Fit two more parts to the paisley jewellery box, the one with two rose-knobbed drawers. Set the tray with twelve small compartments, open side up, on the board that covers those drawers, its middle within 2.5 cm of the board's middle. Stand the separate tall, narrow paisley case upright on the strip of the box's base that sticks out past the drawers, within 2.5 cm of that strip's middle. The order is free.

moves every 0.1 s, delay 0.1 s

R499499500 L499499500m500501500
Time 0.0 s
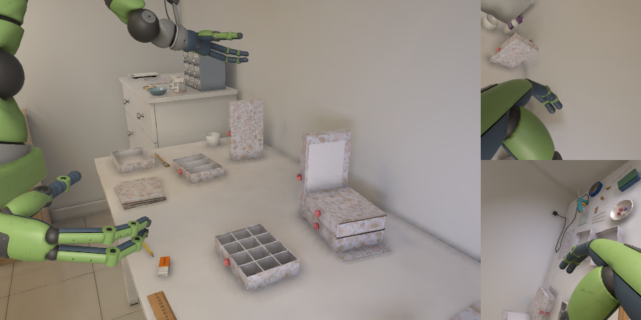C520 R453553359553511584579530447118t515472641i523610644m506610644e378454306 L499513500598510485491456411118t515527641i523390644m506390644e377431494

L500504496501501500500t500495502i500506500m500506500
L501511490502503501500t500489502i500512500m500512500
L504523480504505503500t500489502i500512500m500512500
L506532471506507504500t500491503i500512500m500512500
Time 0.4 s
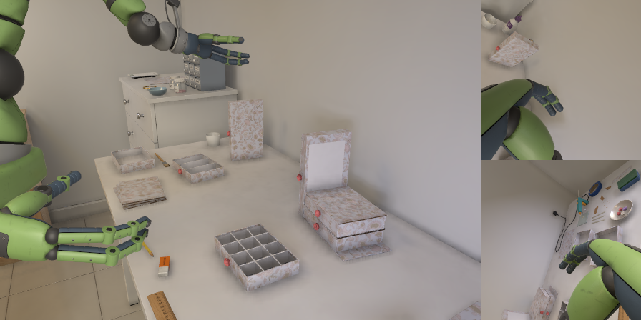C520 R453553359553511584579530447118t515472641i523610644m506610644e378454306 L500516498598511483489458410106t515520643i523399644m506398644e379431495

L508541464508509504500t500490500i500512500m500512500
L509545461509510504500i500512500m500512500
L509547461509510505500t500495498i500505500m500505500
L509547460509511505500t500496500i500505500m500505500
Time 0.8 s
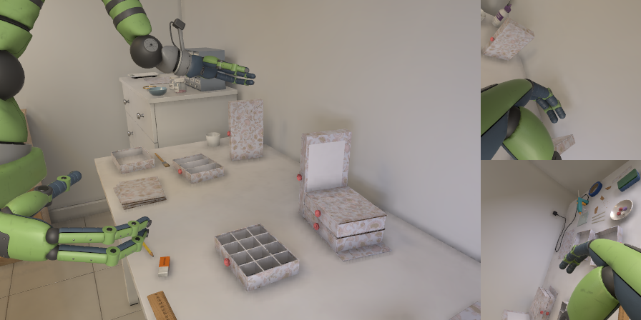C520 R454553359553511584579530447118t515472641i523610644m506610644e378454306 L503532485595519474481466408080t515508644i523413644m506413644e394436495

L509547460510511505500t500493499
L509547460510511505500t500498501m500501500
L510547459509510505500t500492502i499508499m500505499
L510547459509510505500t500501499i500501500m500501500
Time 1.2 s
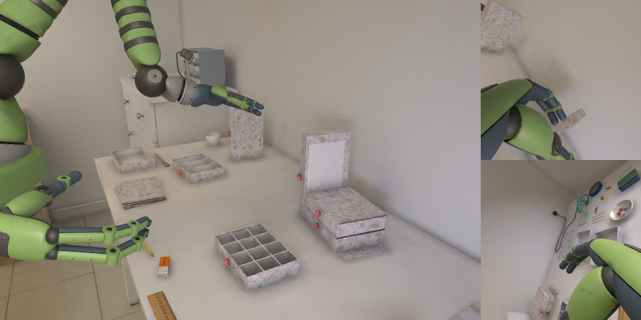C520 R453553359553511584579530447118t515472641i523610644m506610644e378453306 L507550469589529464470476408074t515505646i523417644m506416644e413445492

L510547459509510505500t500499498
L509547459509511506500t500497501i500504500m500502500
L509547459509511506500t500504498i500498500m500499500
L510546459509511505500t500500499
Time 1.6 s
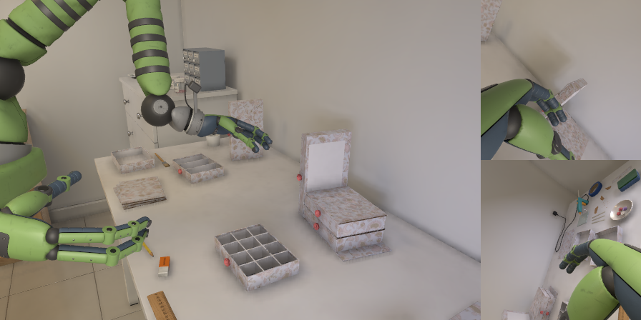C520 R453553359553511584579530447118t515472641i523610644m506610644e378453306 L510569453581540457459484410068t515502646i523421644m506419643e430458486

L510547459509510505500t500504498
L510547459509510505500t500497500
L510545460509510505500t500493502i500505500m500502500
L510543462509510505500t500484504i499511499m500505499
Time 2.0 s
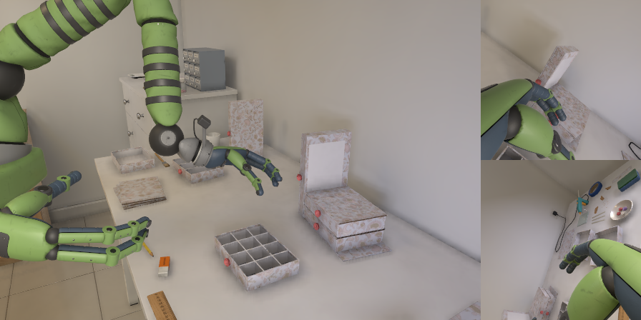C520 R453553359553511584579530447118t515472641i523610644m506610644e378453306 L514587438572550452448492415072t515504644i523417644m506417644e442471476

L508535468507508504500t500497501i500501500m500501500
L505527476506506503500t500504498i500495500m500498500
L502515486t500508498m500496501
L500507494502502501500t500504499
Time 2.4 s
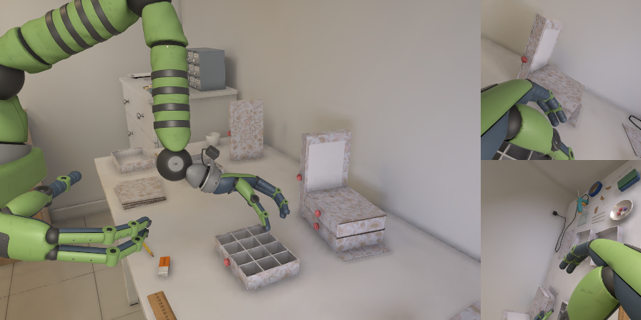C520 R453553359553511584579530447118t515472641i523610644m506610644e378453306 L516600426564558450441497420066t515500645i523419644m506418643e449482467

hold
hold
L500498500
hold
L500503499
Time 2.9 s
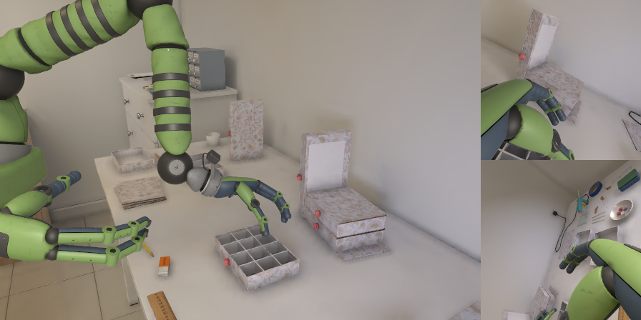C520 R453553359553511584579530447118t515472641i523610644m506610644e378453306 L516602426563559450440497420070t515502645i523417644m506416644e449483465

L501510498
L502520497
L504528497499499500500
L504531497
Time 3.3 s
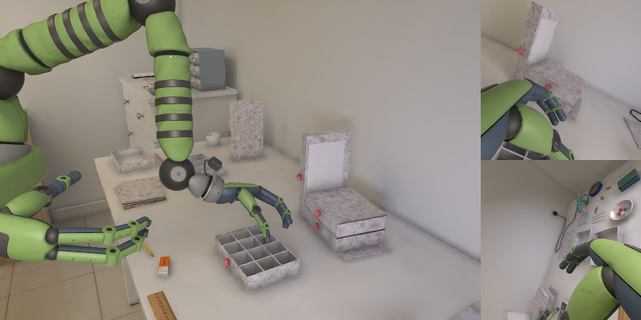C520 R453553359553511584579530447118t515472641i523610644m506610644e378453306 L517606425563559450440497420070t515502645i523417644m506416644e451486464

L504528497
L503522497
L502518498m500501500
L501515498t500496501i500505501m500505500
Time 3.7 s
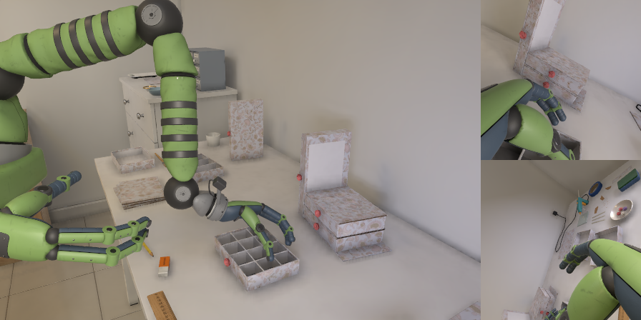C520 R453553359553511584579530447118t515472641i523610644m506610644e378453306 L519617424564558450440496420070t515502645i523417644m506416644e454497462

L501513499
L501509499t500496500i500505500m500505500
Lt500497500i500506500m500505500
L499501500t500496500i500506499m500505499
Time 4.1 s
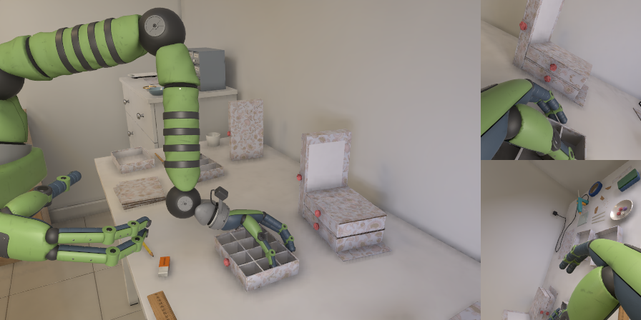C520 R453553359553511584579530447118t515472641i523610644m506610644e378453306 L520621423564558450440496420061t515498645i523423644m506422644e455502461

Lt500495501i500505500m500505500
Lt499500500i500505500m500501500
Lt500501500i501505500
Li500505500
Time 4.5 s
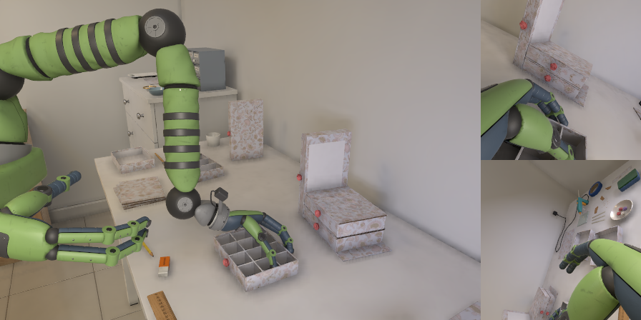C520 R453553359553511584579530447118t515472641i523610644m506610644e378453306 L520622423564558450440496420054t515496645i523430644m506425644e456502461

Li500501500
Lt500492501i499503499m500503499
Lt500485503i499507498m500505499
L499494500t500481503i499510497m500506498
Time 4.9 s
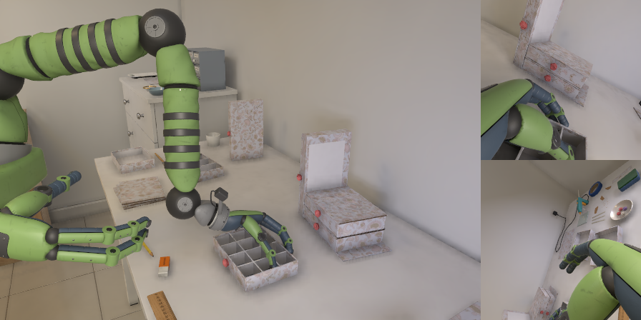C520 R453553359553511584579530447118t515472641i523610644m506610644e378453306 L520622423564558450440496420052t515495646i523431644m506425644e456502461

L499486500t500484502m500506498
L500475500t500485501i499512497m500507498
L500467500
L499466499i499511497
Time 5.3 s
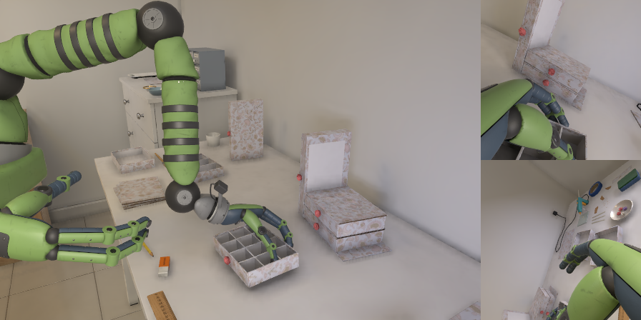C520 R453553359553511584579530447118t515472641i523610644m506610644e378453306 L520616423564558450440496420049t514493646i523432644m506426644e455499462

L499471499i499510497
L499481500
hold
hold
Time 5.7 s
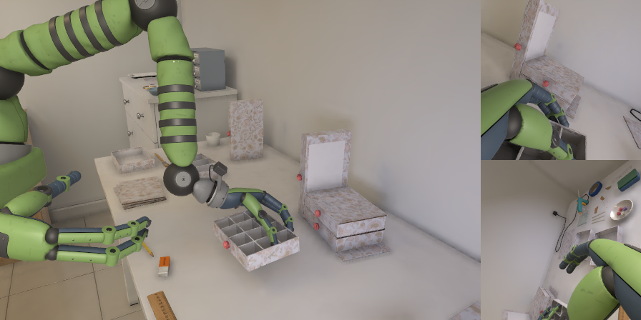C520 R453553359553511584579530447118t515472641i523610644m506610644e378453306 L520607423564558450440496420049t514493646i523433643m506426644e452489463

hold
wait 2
L498498500t502484502
hold
hold
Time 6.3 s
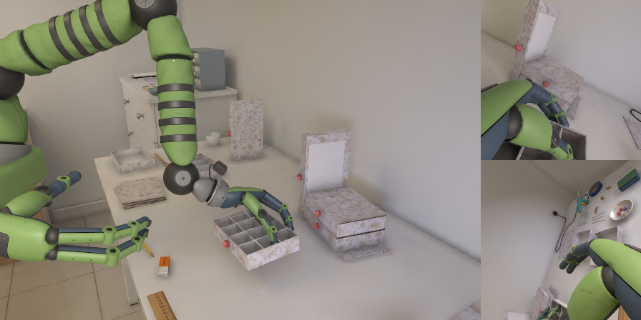C520 R453553359553511584579530447118t515472641i523610644m506610644e378453306 L520607423564558450440496420049t514493646i523433643m506426644e452489463

hold
L506493503500501500500
L514486507501502501500
L526478512501503501500
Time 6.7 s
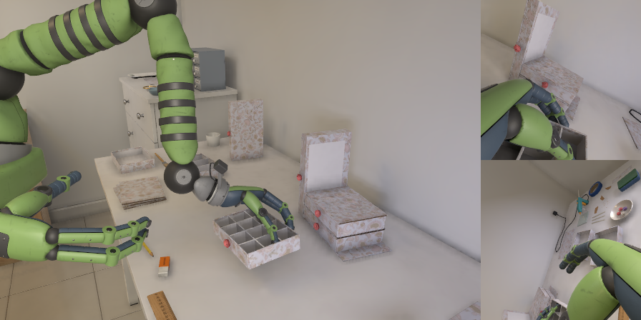C520 R453553359553511584579530447118t515472641i523610644m506610644e378453306 L521605423564558449440496420049t515493646i523433643m506426644e451488463

L535473515501504502500
L544472519501505502500
L550473521501506502500
L553479522501507502500
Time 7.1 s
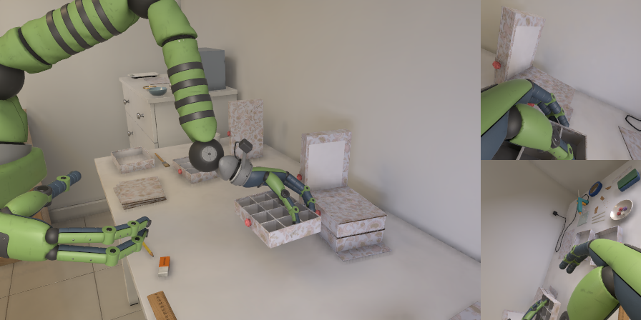C520 R453553359553511584579530447118t515472641i523610644m506610644e378453306 L534597429559561447436496423049t515493646i523433643m506427644e449482468

L555484522501506502500
L556490523501506502500
L556494523500505502500
L551499524500505502500
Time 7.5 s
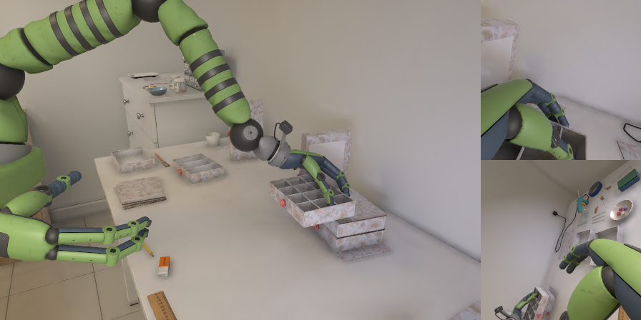C520 R453553359553511584579530447118t515472641i523610644m506610644e378453306 L555592436553563443430495429049t515493646i523433643m506427644e449484473

L546502524501504502500
L538505523
L531507522
L523509518500500499500
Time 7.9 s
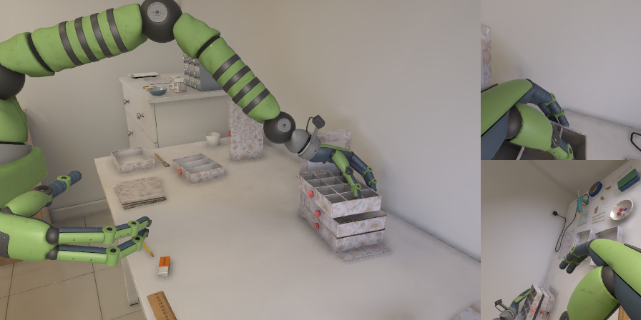C520 R454553359553511584579530447118t515472641i523610644m506610644e378453306 L572593445548565441427493432049t515493646i523433643m506427644e453495476

L516508515t502485502i499509498
L508504508
L503500504
hold
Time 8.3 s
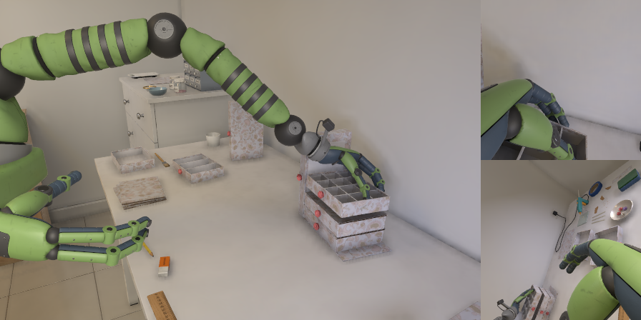C520 R454553359553511584579530447118t515472641i523610644m506610644e378453306 L578596450549564441427493432049t515493646i523433644m506427644e454504478

hold
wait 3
L498498499
hold
hold
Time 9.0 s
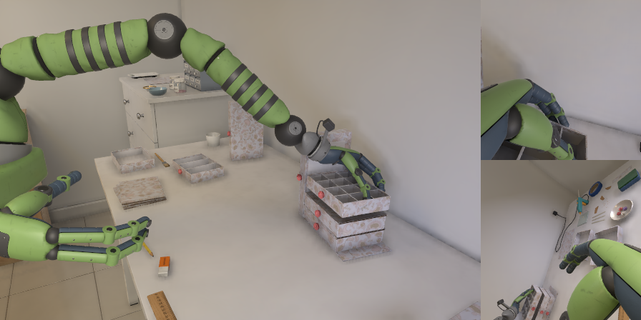C520 R453553359553511584579530447118t515472641i523610644m506610644e378453306 L578596450549564441427494432049t516493646i523433644m506427644e454504478

hold
L499502503500501500500
L500506506500501499500
L500508508500501499500
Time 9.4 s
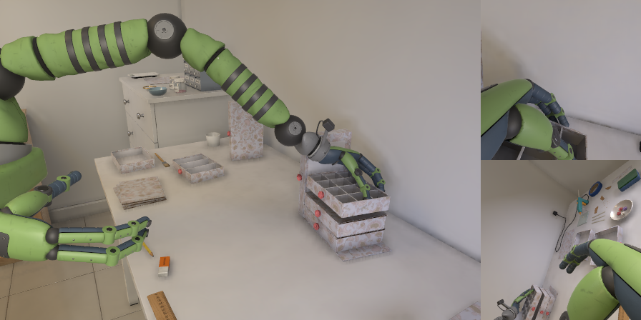C520 R453553359553511584579530447118t515472641i523610644m506610644e378453306 L578597450549564441426494433049t516493646i523433644m506427644e454504478

L499508505
L499507502
L498506500
L499503501
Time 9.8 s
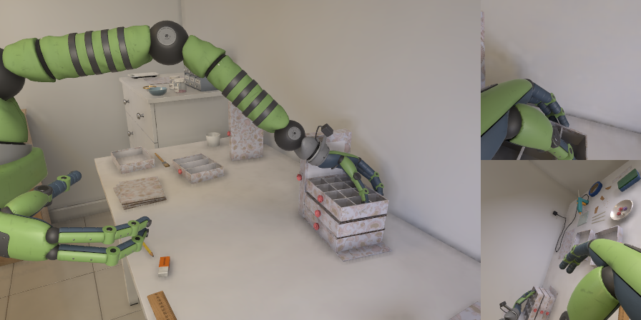C520 R453553359553511584579530447118t515472641i523610644m506610644e378453306 L578600452549564440426494433049t516493646i523433644m506427644e455508481

hold
L499499500
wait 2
Lt500493501i499505499m500503500
L499498499t501500500i500501500m500501500
Lt500501500i500499500m500499500
Lt500501500i500498500m500498500
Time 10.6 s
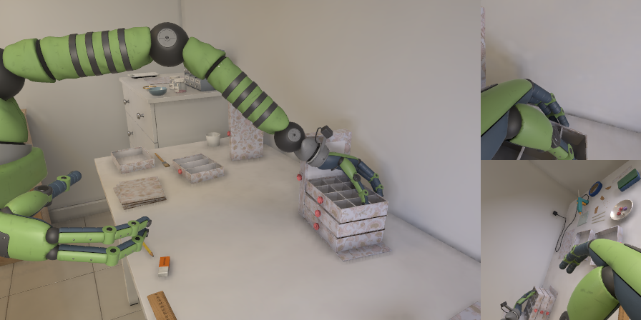C520 R453553359553511584579530447118t515472641i523610644m506610644e378453306 L578601452549564440426494433050t516494646i523432644m506426644e455509481

L499498500t500502500i500498500m500497500
Lt500502500i500497500m500497500
Lt500508499i500488500m500493500
Lt500506499i500488500
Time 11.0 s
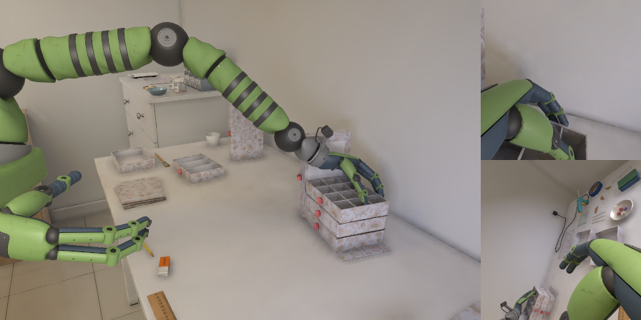C520 R453553359553511584579530447118t515472641i523610644m506610644e378453306 L578601452549564440426494433057t516497646i523429644m506422644e455509481

L498491500t500503499
L498481500
L497468501501501499500
L495460503502501499500t499499500
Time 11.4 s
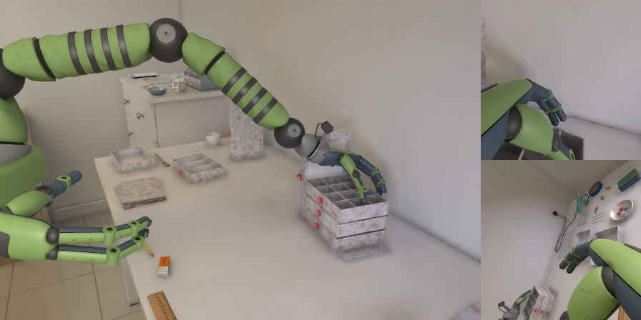C520 R454553359553511584579530447118t515472641i523610644m506610644e378453306 L578597452549564440426494433069t516502645i523418644m506417644e454507481

L487454508507504497500
L478451514512508495500
L470449519517511494500
L467449522519512493500
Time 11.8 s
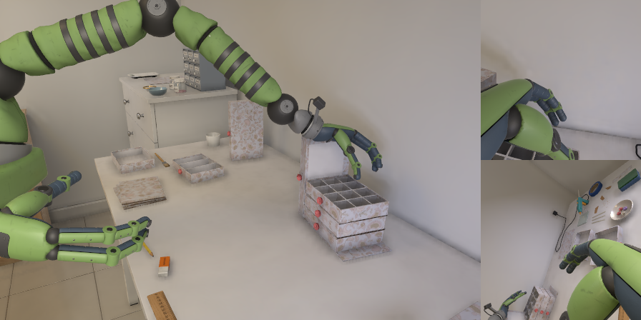C520 R453553359552511584579530447118t515472641i523610644m506610644e378453306 L573581456548567444422505438068t515501645i523418644m506417644e450492484

L466449521520513492500
L465451523520513492500
L464453526521514492500
L463457530523515491500
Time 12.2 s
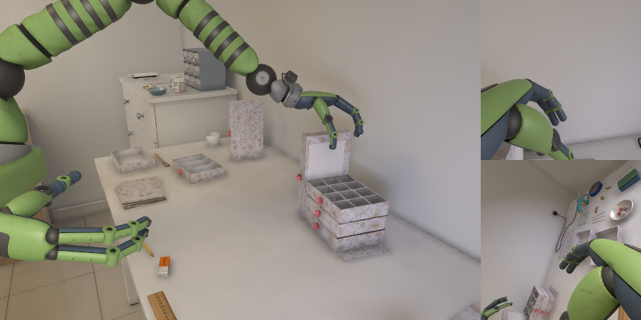C520 R453553359552511584579530447118t515472641i523610644m506610644e378453306 L561563465548576455415527455068t515501645i523418644m506417644e439473492

L462463536523515491500
L461469539523515491500
L461475543522514492500e464477523
L462481545521514492500
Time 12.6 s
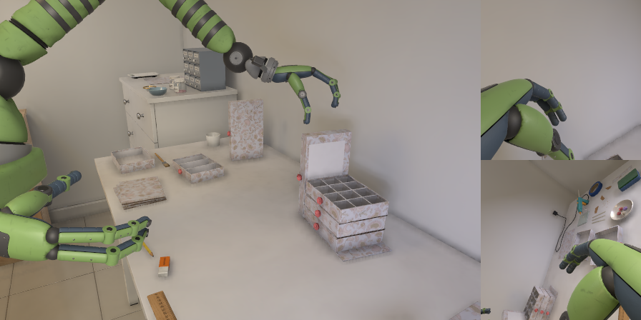C520 R453553359552511584579530447118t515472641i523610644m506610644e378453306 L547550480550581470413547483068t515501645i523418644m506417644e424460501

L462487548520513492500
L463492550519513493500
L463496551518512493500
L465498552518511493500
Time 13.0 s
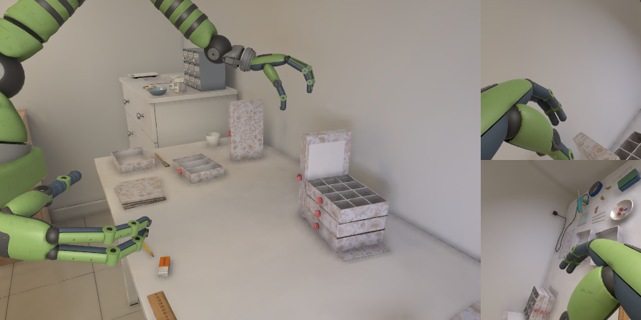C520 R453553359552511584579530447118t515472641i523610644m506610644e378453306 L534546498555582482418557511068t515501645i523418644m506417644e412454509

L465502552518511493500
L466503553518512493500
L465505552518512493500
L465505553519512493500
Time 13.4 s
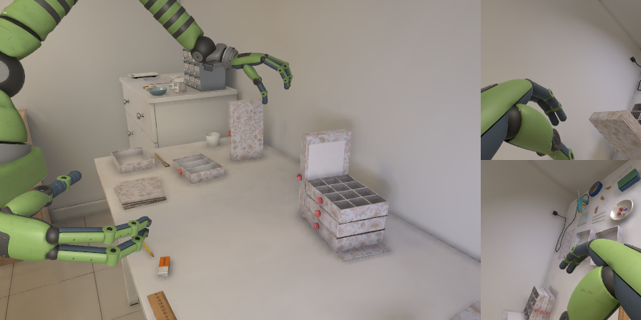C520 R453553359553511584579530447118t515472641i523610644m506610644e378454306 L522546519561579493428559536068t515501645i523418644m506417644e405452514

L466505553519512493500
L466505553518511493500
L466506553517510494500
L466506553516510494500
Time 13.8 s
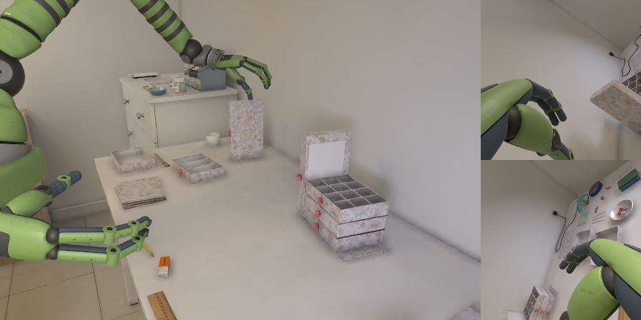C520 R454553359553511584579530447118t515472641i523610644m506610644e378454306 L510548539568574501440554559068t515501645i523418644m506417644e401454519

L467506554515510494500
L467507554515510494500
L467508554517510493500
L467508554518511493500
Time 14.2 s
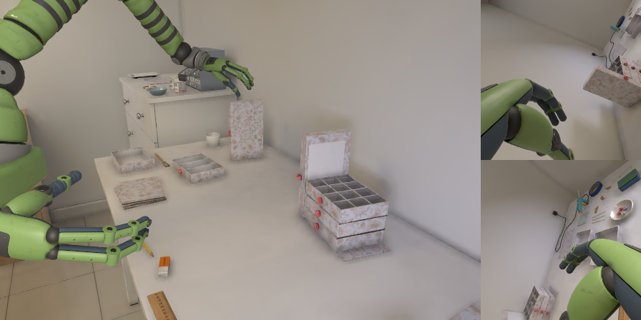C520 R453553359553511584579530447118t515472641i523610644m506610644e378454306 L498551560574567506453545576068t515501645i523418644m506417644e400459526

L467510554520512492500
L468511553521513492500
L471513551522514491500
L474513546522514492500
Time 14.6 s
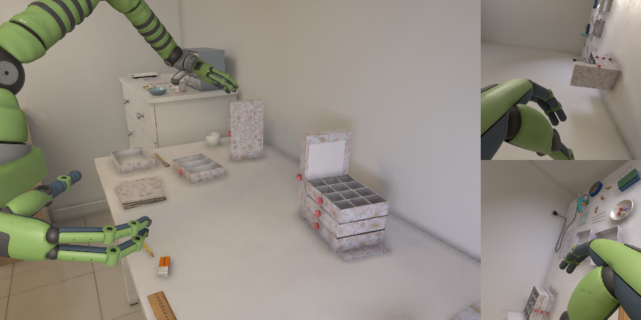C520 R453553359553511584579530447118t515472641i523610644m506610644e378454306 L487555580582557510470527592068t515501645i523418644m506417644e399468534

L480512537518511493500
L486509527512507495500
L492505515506503497500
hold
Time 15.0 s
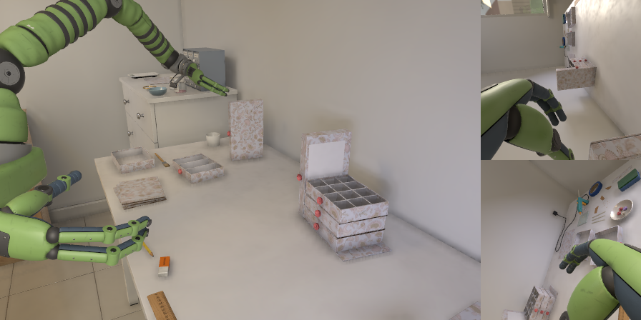C520 R453553359553511584579530447118t515472641i523610644m506610644e378454306 L481559594587548509485509598068t515501645i523418644m506417644e398480542

L498498501
hold
hold
L504505502
L510512504
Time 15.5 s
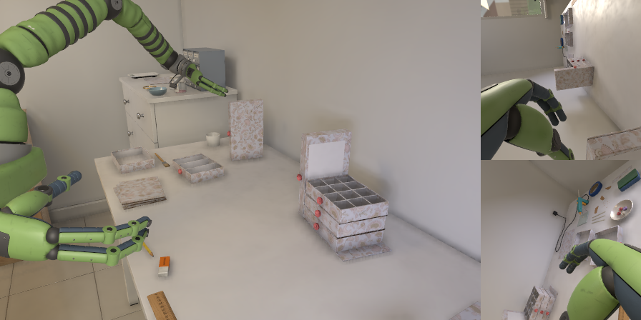C520 R454553359553511584579530447118t515472641i523610644m506610644e378454306 L481559595588547510485508598068t515501645i523418644m506417644e398481543

L518522508
L522527510501499500500
L522528510
L519524509t500497501i500503500m500503500
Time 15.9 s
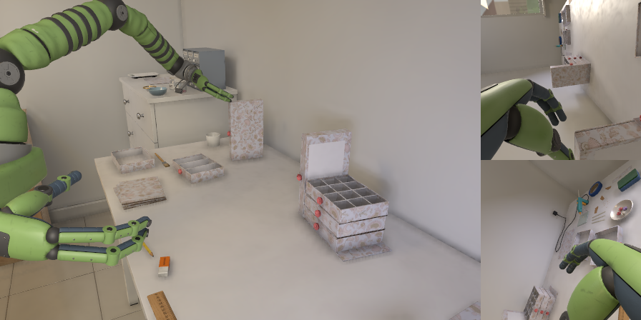C520 R454553359553511584579530447118t515472641i523610644m506610644e378454306 L487566597588547510484508598068t515501645i523418644m506417644e401491545

L515518508500499499500t500495501i500505500m500505500
L512514507i500505500m500505500
L509511505t500496500i500505500m500505500
L508509504t500496500i500505500m500505500
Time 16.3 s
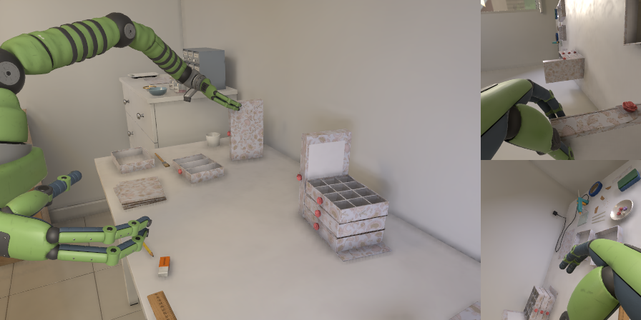C520 R454553359553511584579530447118t515472641i523610644m506610644e378454306 L493574601588547511484508598060t515497646i523422644m506422644e404503547

L505506502t500496501i500505500m500505500
Lt500495501i500505500m500505500
Lt500495501i500505500m500505500
Lt500497500i500505500m500505500
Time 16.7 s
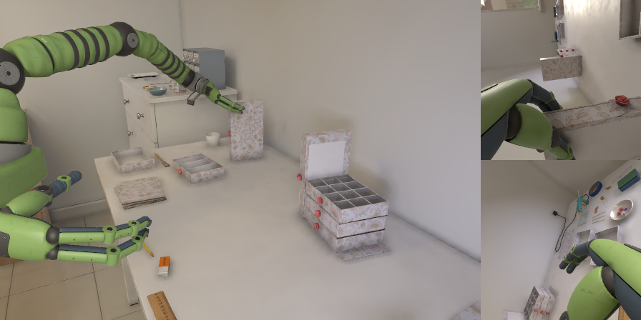C520 R454553359553511584579530447118t515472641i523610644m506610644e378454306 L496577602588547511484508598049t515492646i523428644m506428644e405508548

Lt500497500i500505500m500505500
Lt500501500i500505500m500506500
Lt500499500i500501499m500501499
Lt500494501i500503499m500501499
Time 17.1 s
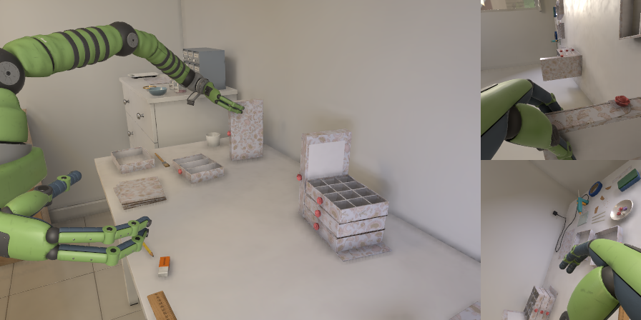C520 R453553359553511584579530447118t515472641i523610644m506610644e378454306 L496577602588547511483508598042t515490646i523433644m506433644e405508548

Lt500488501i499505498m500501498
L498497500t500487501i499507498m500503499
L498490500i499509498m500505499
L499481500
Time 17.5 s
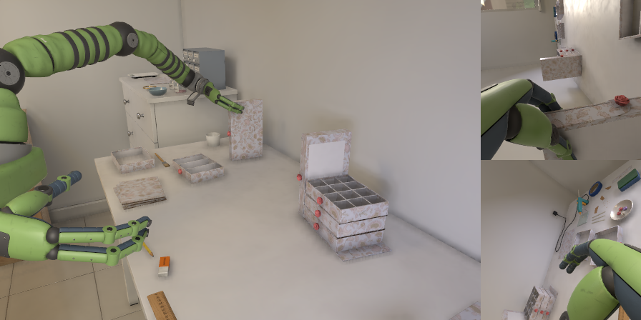C520 R454553359553511584579530447118t515472641i523610644m506610644e378454306 L496577602588547511483508598038t515485647i523433644m506432644e405508548

L499470499m500506498e496481498
L499465499e495478498
L498467499
L499474499
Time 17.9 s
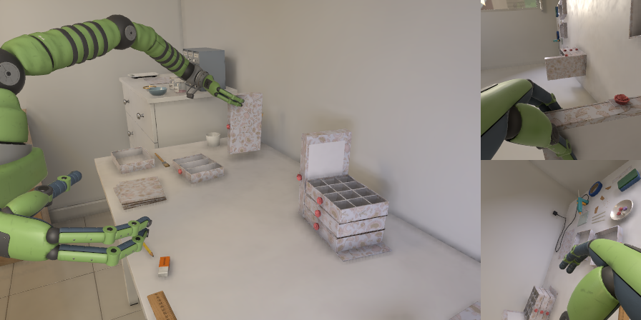C520 R454553359553511584579530447118t515472641i523610644m506610644e378454306 L496569602588547511483508598037t515484647i523433644m507433644e404502547

L499485499
hold
hold
hold
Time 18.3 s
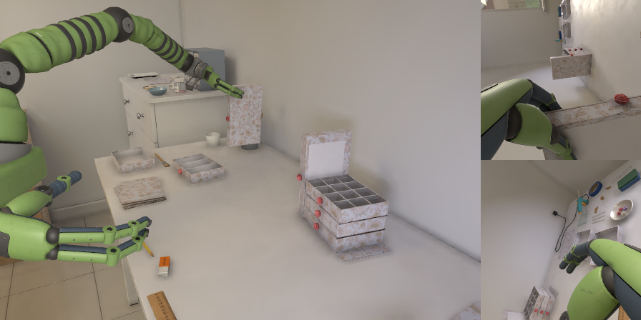C520 R454553359553511584579530447118t515472641i523610644m506610644e378454306 L496562602588547511483508598037t515484647i523433644m507433644e403498546

L499496490
L498494479
L498491463
L497490452
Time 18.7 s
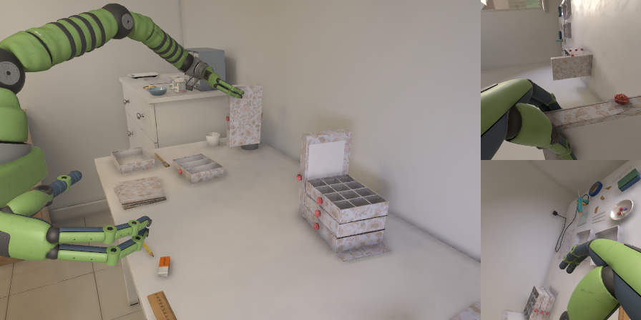C520 R454553359553511584579530447118t515472641i523610644m506610644e378454306 L496562599588547511483508598037t515484647i523433644m507433644e403493545

L498489444500501500500
L498488439
L498488438
L497487437499502500500
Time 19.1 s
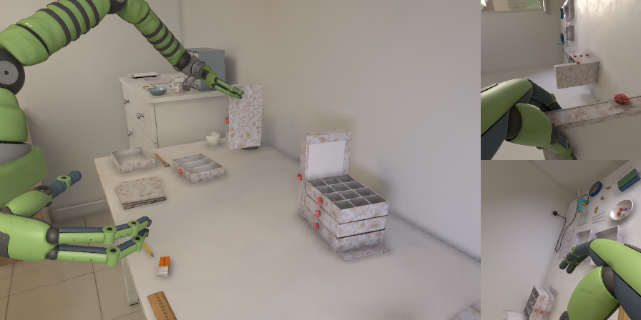C520 R454553359553511584579530447118t515472641i523610644m506610644e378454306 L495558580588546511483508598037t515484647i523433644m507433644e403475537

L497488437
L498488438e489468478
L499488437
L499488438500501500500
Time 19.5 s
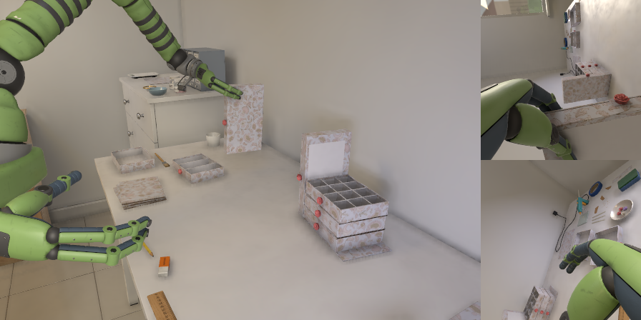C520 R454553359553511584579530447118t515472641i523610644m506610644e378454306 L495554557588546510485509598037t515484647i523433644m507433644e400461528

L500489437500502499500
L501491437t502492501
L502493437
L504494437499501500500
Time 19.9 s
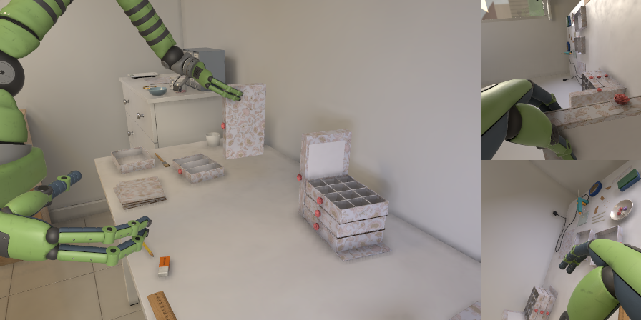C520 R453553359553511584579530447118t515472641i523610644m506610644e378454306 L495551533589545509486509599036t515484647i523433644m507433644e396451519

L506495436
L507497437
L508499437500501499500t499493500i499509497
L509500438500502499500
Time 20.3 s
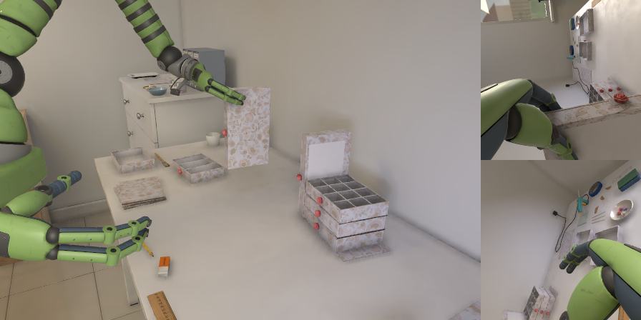C520 R454553359553511584579530447118t515472641i523610644m506610644e378454306 L497550510589545508486509599036t516484648i523433644m507433644e395446513

L511502438
L513503439
L514505439
L515505439500501500500
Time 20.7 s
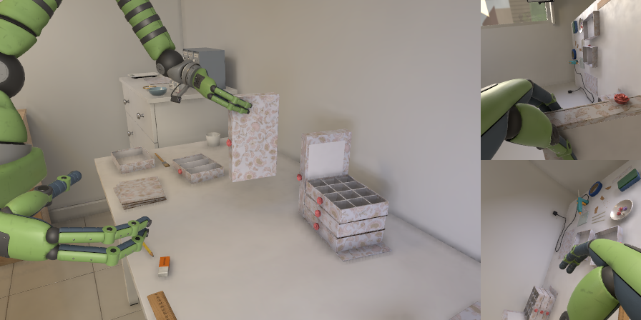C520 R453553359553511584579530447118t515472641i523610644m506610644e378454306 L502551487589545507488509599036t515485647i523433644m507433644e399445509

L516507440
L517508440499502499500
L517509440e531516491
L518508440e532517488
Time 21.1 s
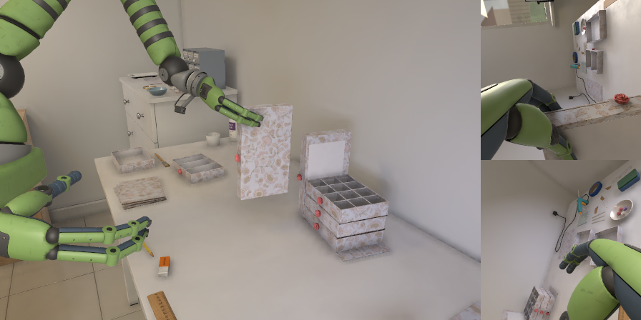C520 R453553359553511584579530447118t515472641i523610644m506610644e378454306 L508554465589545506489510599036t515485647i523433644m507433644e408449506

L518508441
L518508441
L519508441500501499500
L521509441
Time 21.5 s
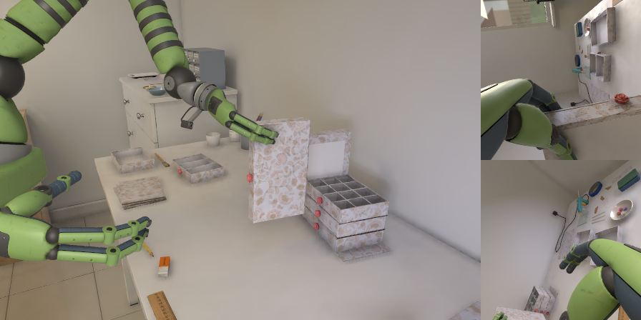C520 R453553359553511584579530447118t515472641i523610644m506610644e378454306 L515557443589544505490510599036t515485647i523433644m507433644e420455500

L523510443
L526510446500501500500
L533511456499502500500
L540511470499502499500
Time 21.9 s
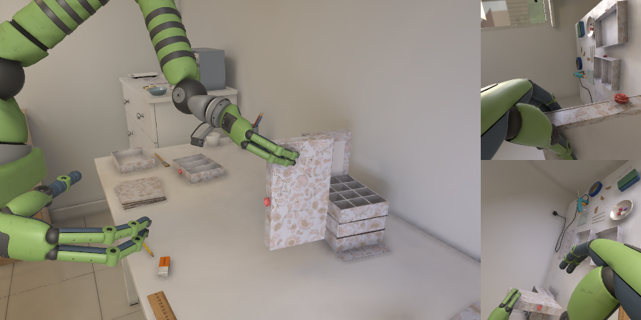C520 R454553359553511584579530447118t515472641i523610644m506610644e378453306 L524561421590544504491510599036t515485647i523433644m507433644e432462488

L543511493
L541509512e516528509
L537507522
L534506523
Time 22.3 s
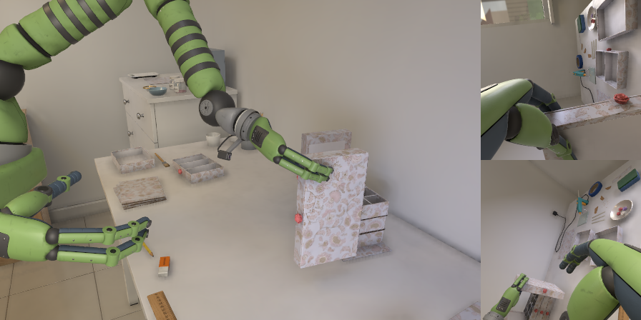C520 R454553359553511584579530447118t515472641i523610644m506610644e378453306 L539566415590543502492511599036t515485647i523433644m507433644e440472485

L532506520
L531507519
L531507519
L530507519
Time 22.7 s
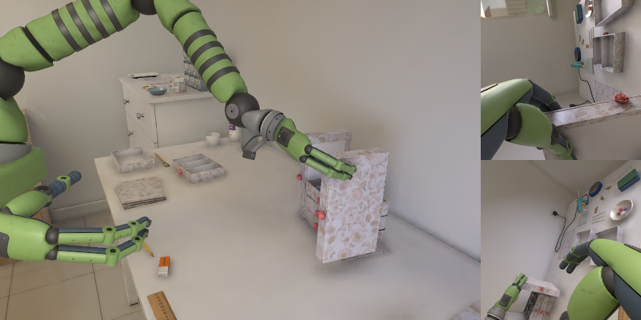C520 R453553359553511584579530447118t515472641i523610644m506610644e378453306 L552569423590543502492511599036t515485647i523433644m507433644e444481489

L526506516
L521504512
L512501507
hold
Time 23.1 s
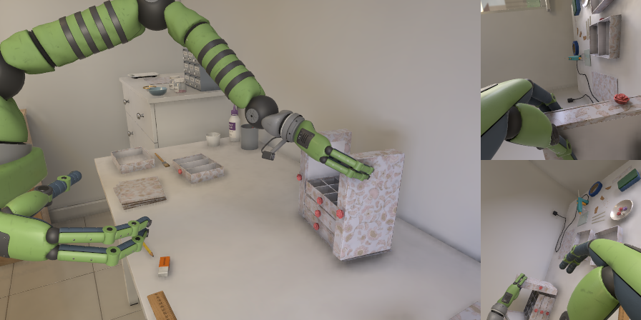C520 R454553359553511584579530447118t515472641i523610644m506610644e378453306 L563571429590543502492511599036t515485647i523433644m507433644e447489492

hold
hold
hold
L500500503501501499500
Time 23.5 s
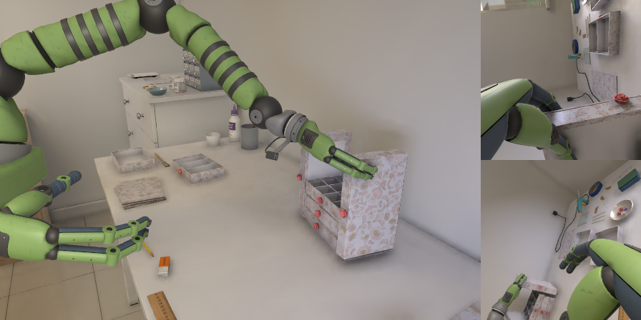C520 R453553359553511584579530447118t515472641i523610644m506610644e378453306 L564572430590543502492511599036t515485647i523433644m507433644e447490493

L502501506
L503503509501502499500
L502503509501502500500
L501504507501502500500
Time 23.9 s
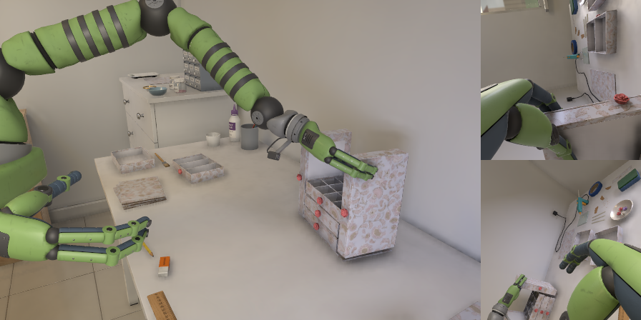C520 R453553359553511584579530447118t515472641i523610644m506610644e378453306 L565573432591543501494510599036t515485647i523433644m507433644e447492494

L501503503
L500504501
L499504501
L499505500
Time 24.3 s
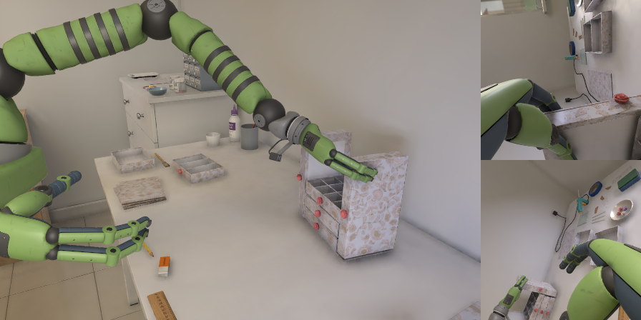C520 R453553359553511584579530447118t515472641i523610644m506610644e378453306 L566575433590543500496510599036t515485647i523433644m507433644e447494496

L499504500
L499502499t501493500i499508498m499504498
hold
L498499500
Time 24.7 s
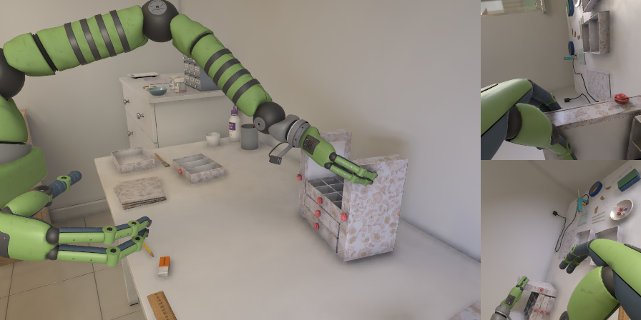C520 R454553359553511584579530447118t515472641i523610644m506610644e378453306 L566576434590543500496509599037t515485647i523433644m506433644e448496495

hold
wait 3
Lt501496500i500504499m500502499
L499498499t501500500i500501500m500501500
Lt500501500i500499500m500499500
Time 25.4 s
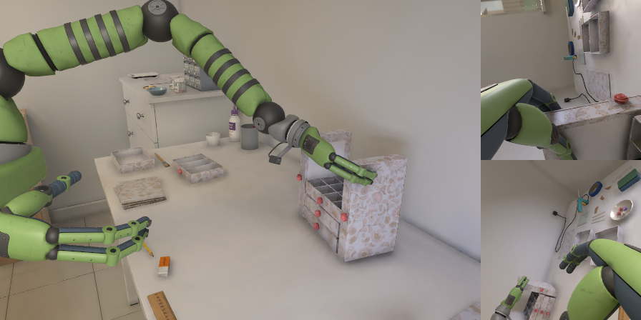C520 R453553359553511584579530447118t515472641i523610644m506610644e378453306 L566576434590543500496509599037t515485647i523433644m506433644e448496495

Lt500501500i500498500m500498500
Lt500502500m500498499
L498497500t500503500i500498500m500497500
L492491497t500510499i500491500m500491500
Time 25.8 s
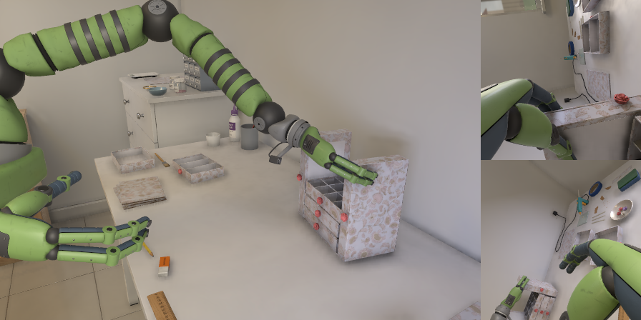C520 R453553359553511584579530447118t515472641i523610644m506610644e378453306 L566576434590543500496509599042t515487647i523430645m506431644e448496495

L485484494t500512498i500488499m500488500e494484502
L477476490t500509498e490474501
L472471488t500504499e487466499
L468469486e485462496
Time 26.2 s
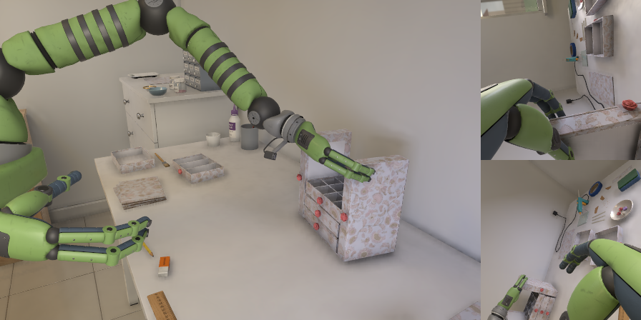C520 R453553359553511584579530447118t515472641i523610644m506610644e378453306 L562572432590543500496510599064t515499645i523420644m506419644e445490496

L465470486e483461495
L460474486e482462494
L456478486e481464493
L461483487e484471494
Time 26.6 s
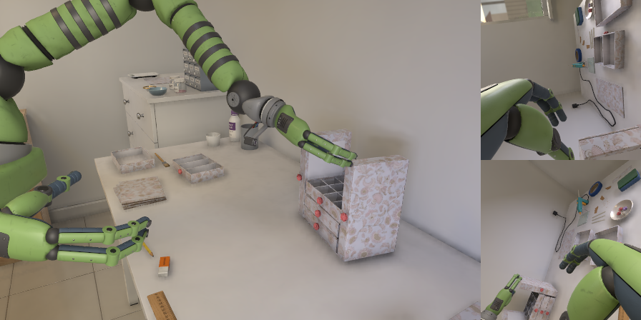C520 R453553359552511584579530447118t515472641i523610644m506610644e378453306 L549561427591542500496509599066t515499645i523418644m506418644e439475495

L471489491
L484493495
hold
hold
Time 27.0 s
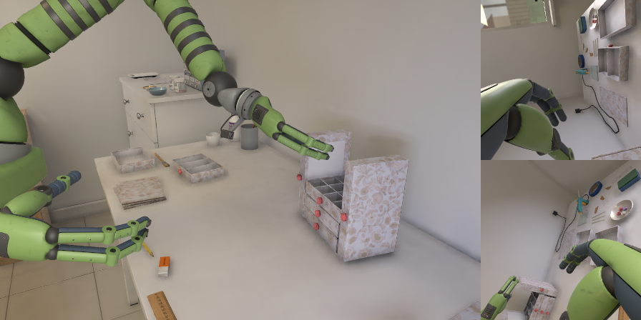C520 R453553359553511584579530447118t515472641i523610644m506610644e378453306 L538556423591542500496509599066t515499645i523418644m506418644e434466493

hold
hold
hold
hold
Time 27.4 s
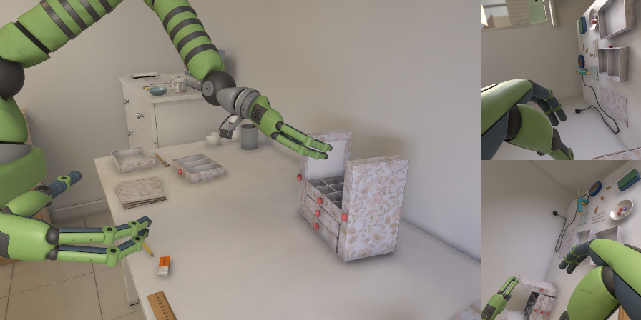C520 R453553359553511584579530447118t515472641i523610644m506610644e378453306 L537556424590543500496509599066t515499645i523418644m506418644e434466493

hold
hold
hold
hold
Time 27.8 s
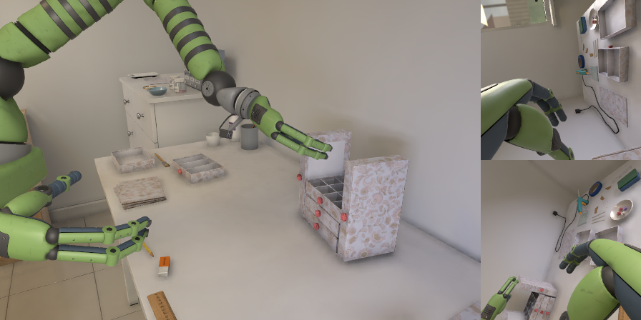C520 R453553359553511584579530447118t515472641i523610644m506610644e378453306 L537556424590543500496509599066t515499645i523418644m506418644e434466493

done
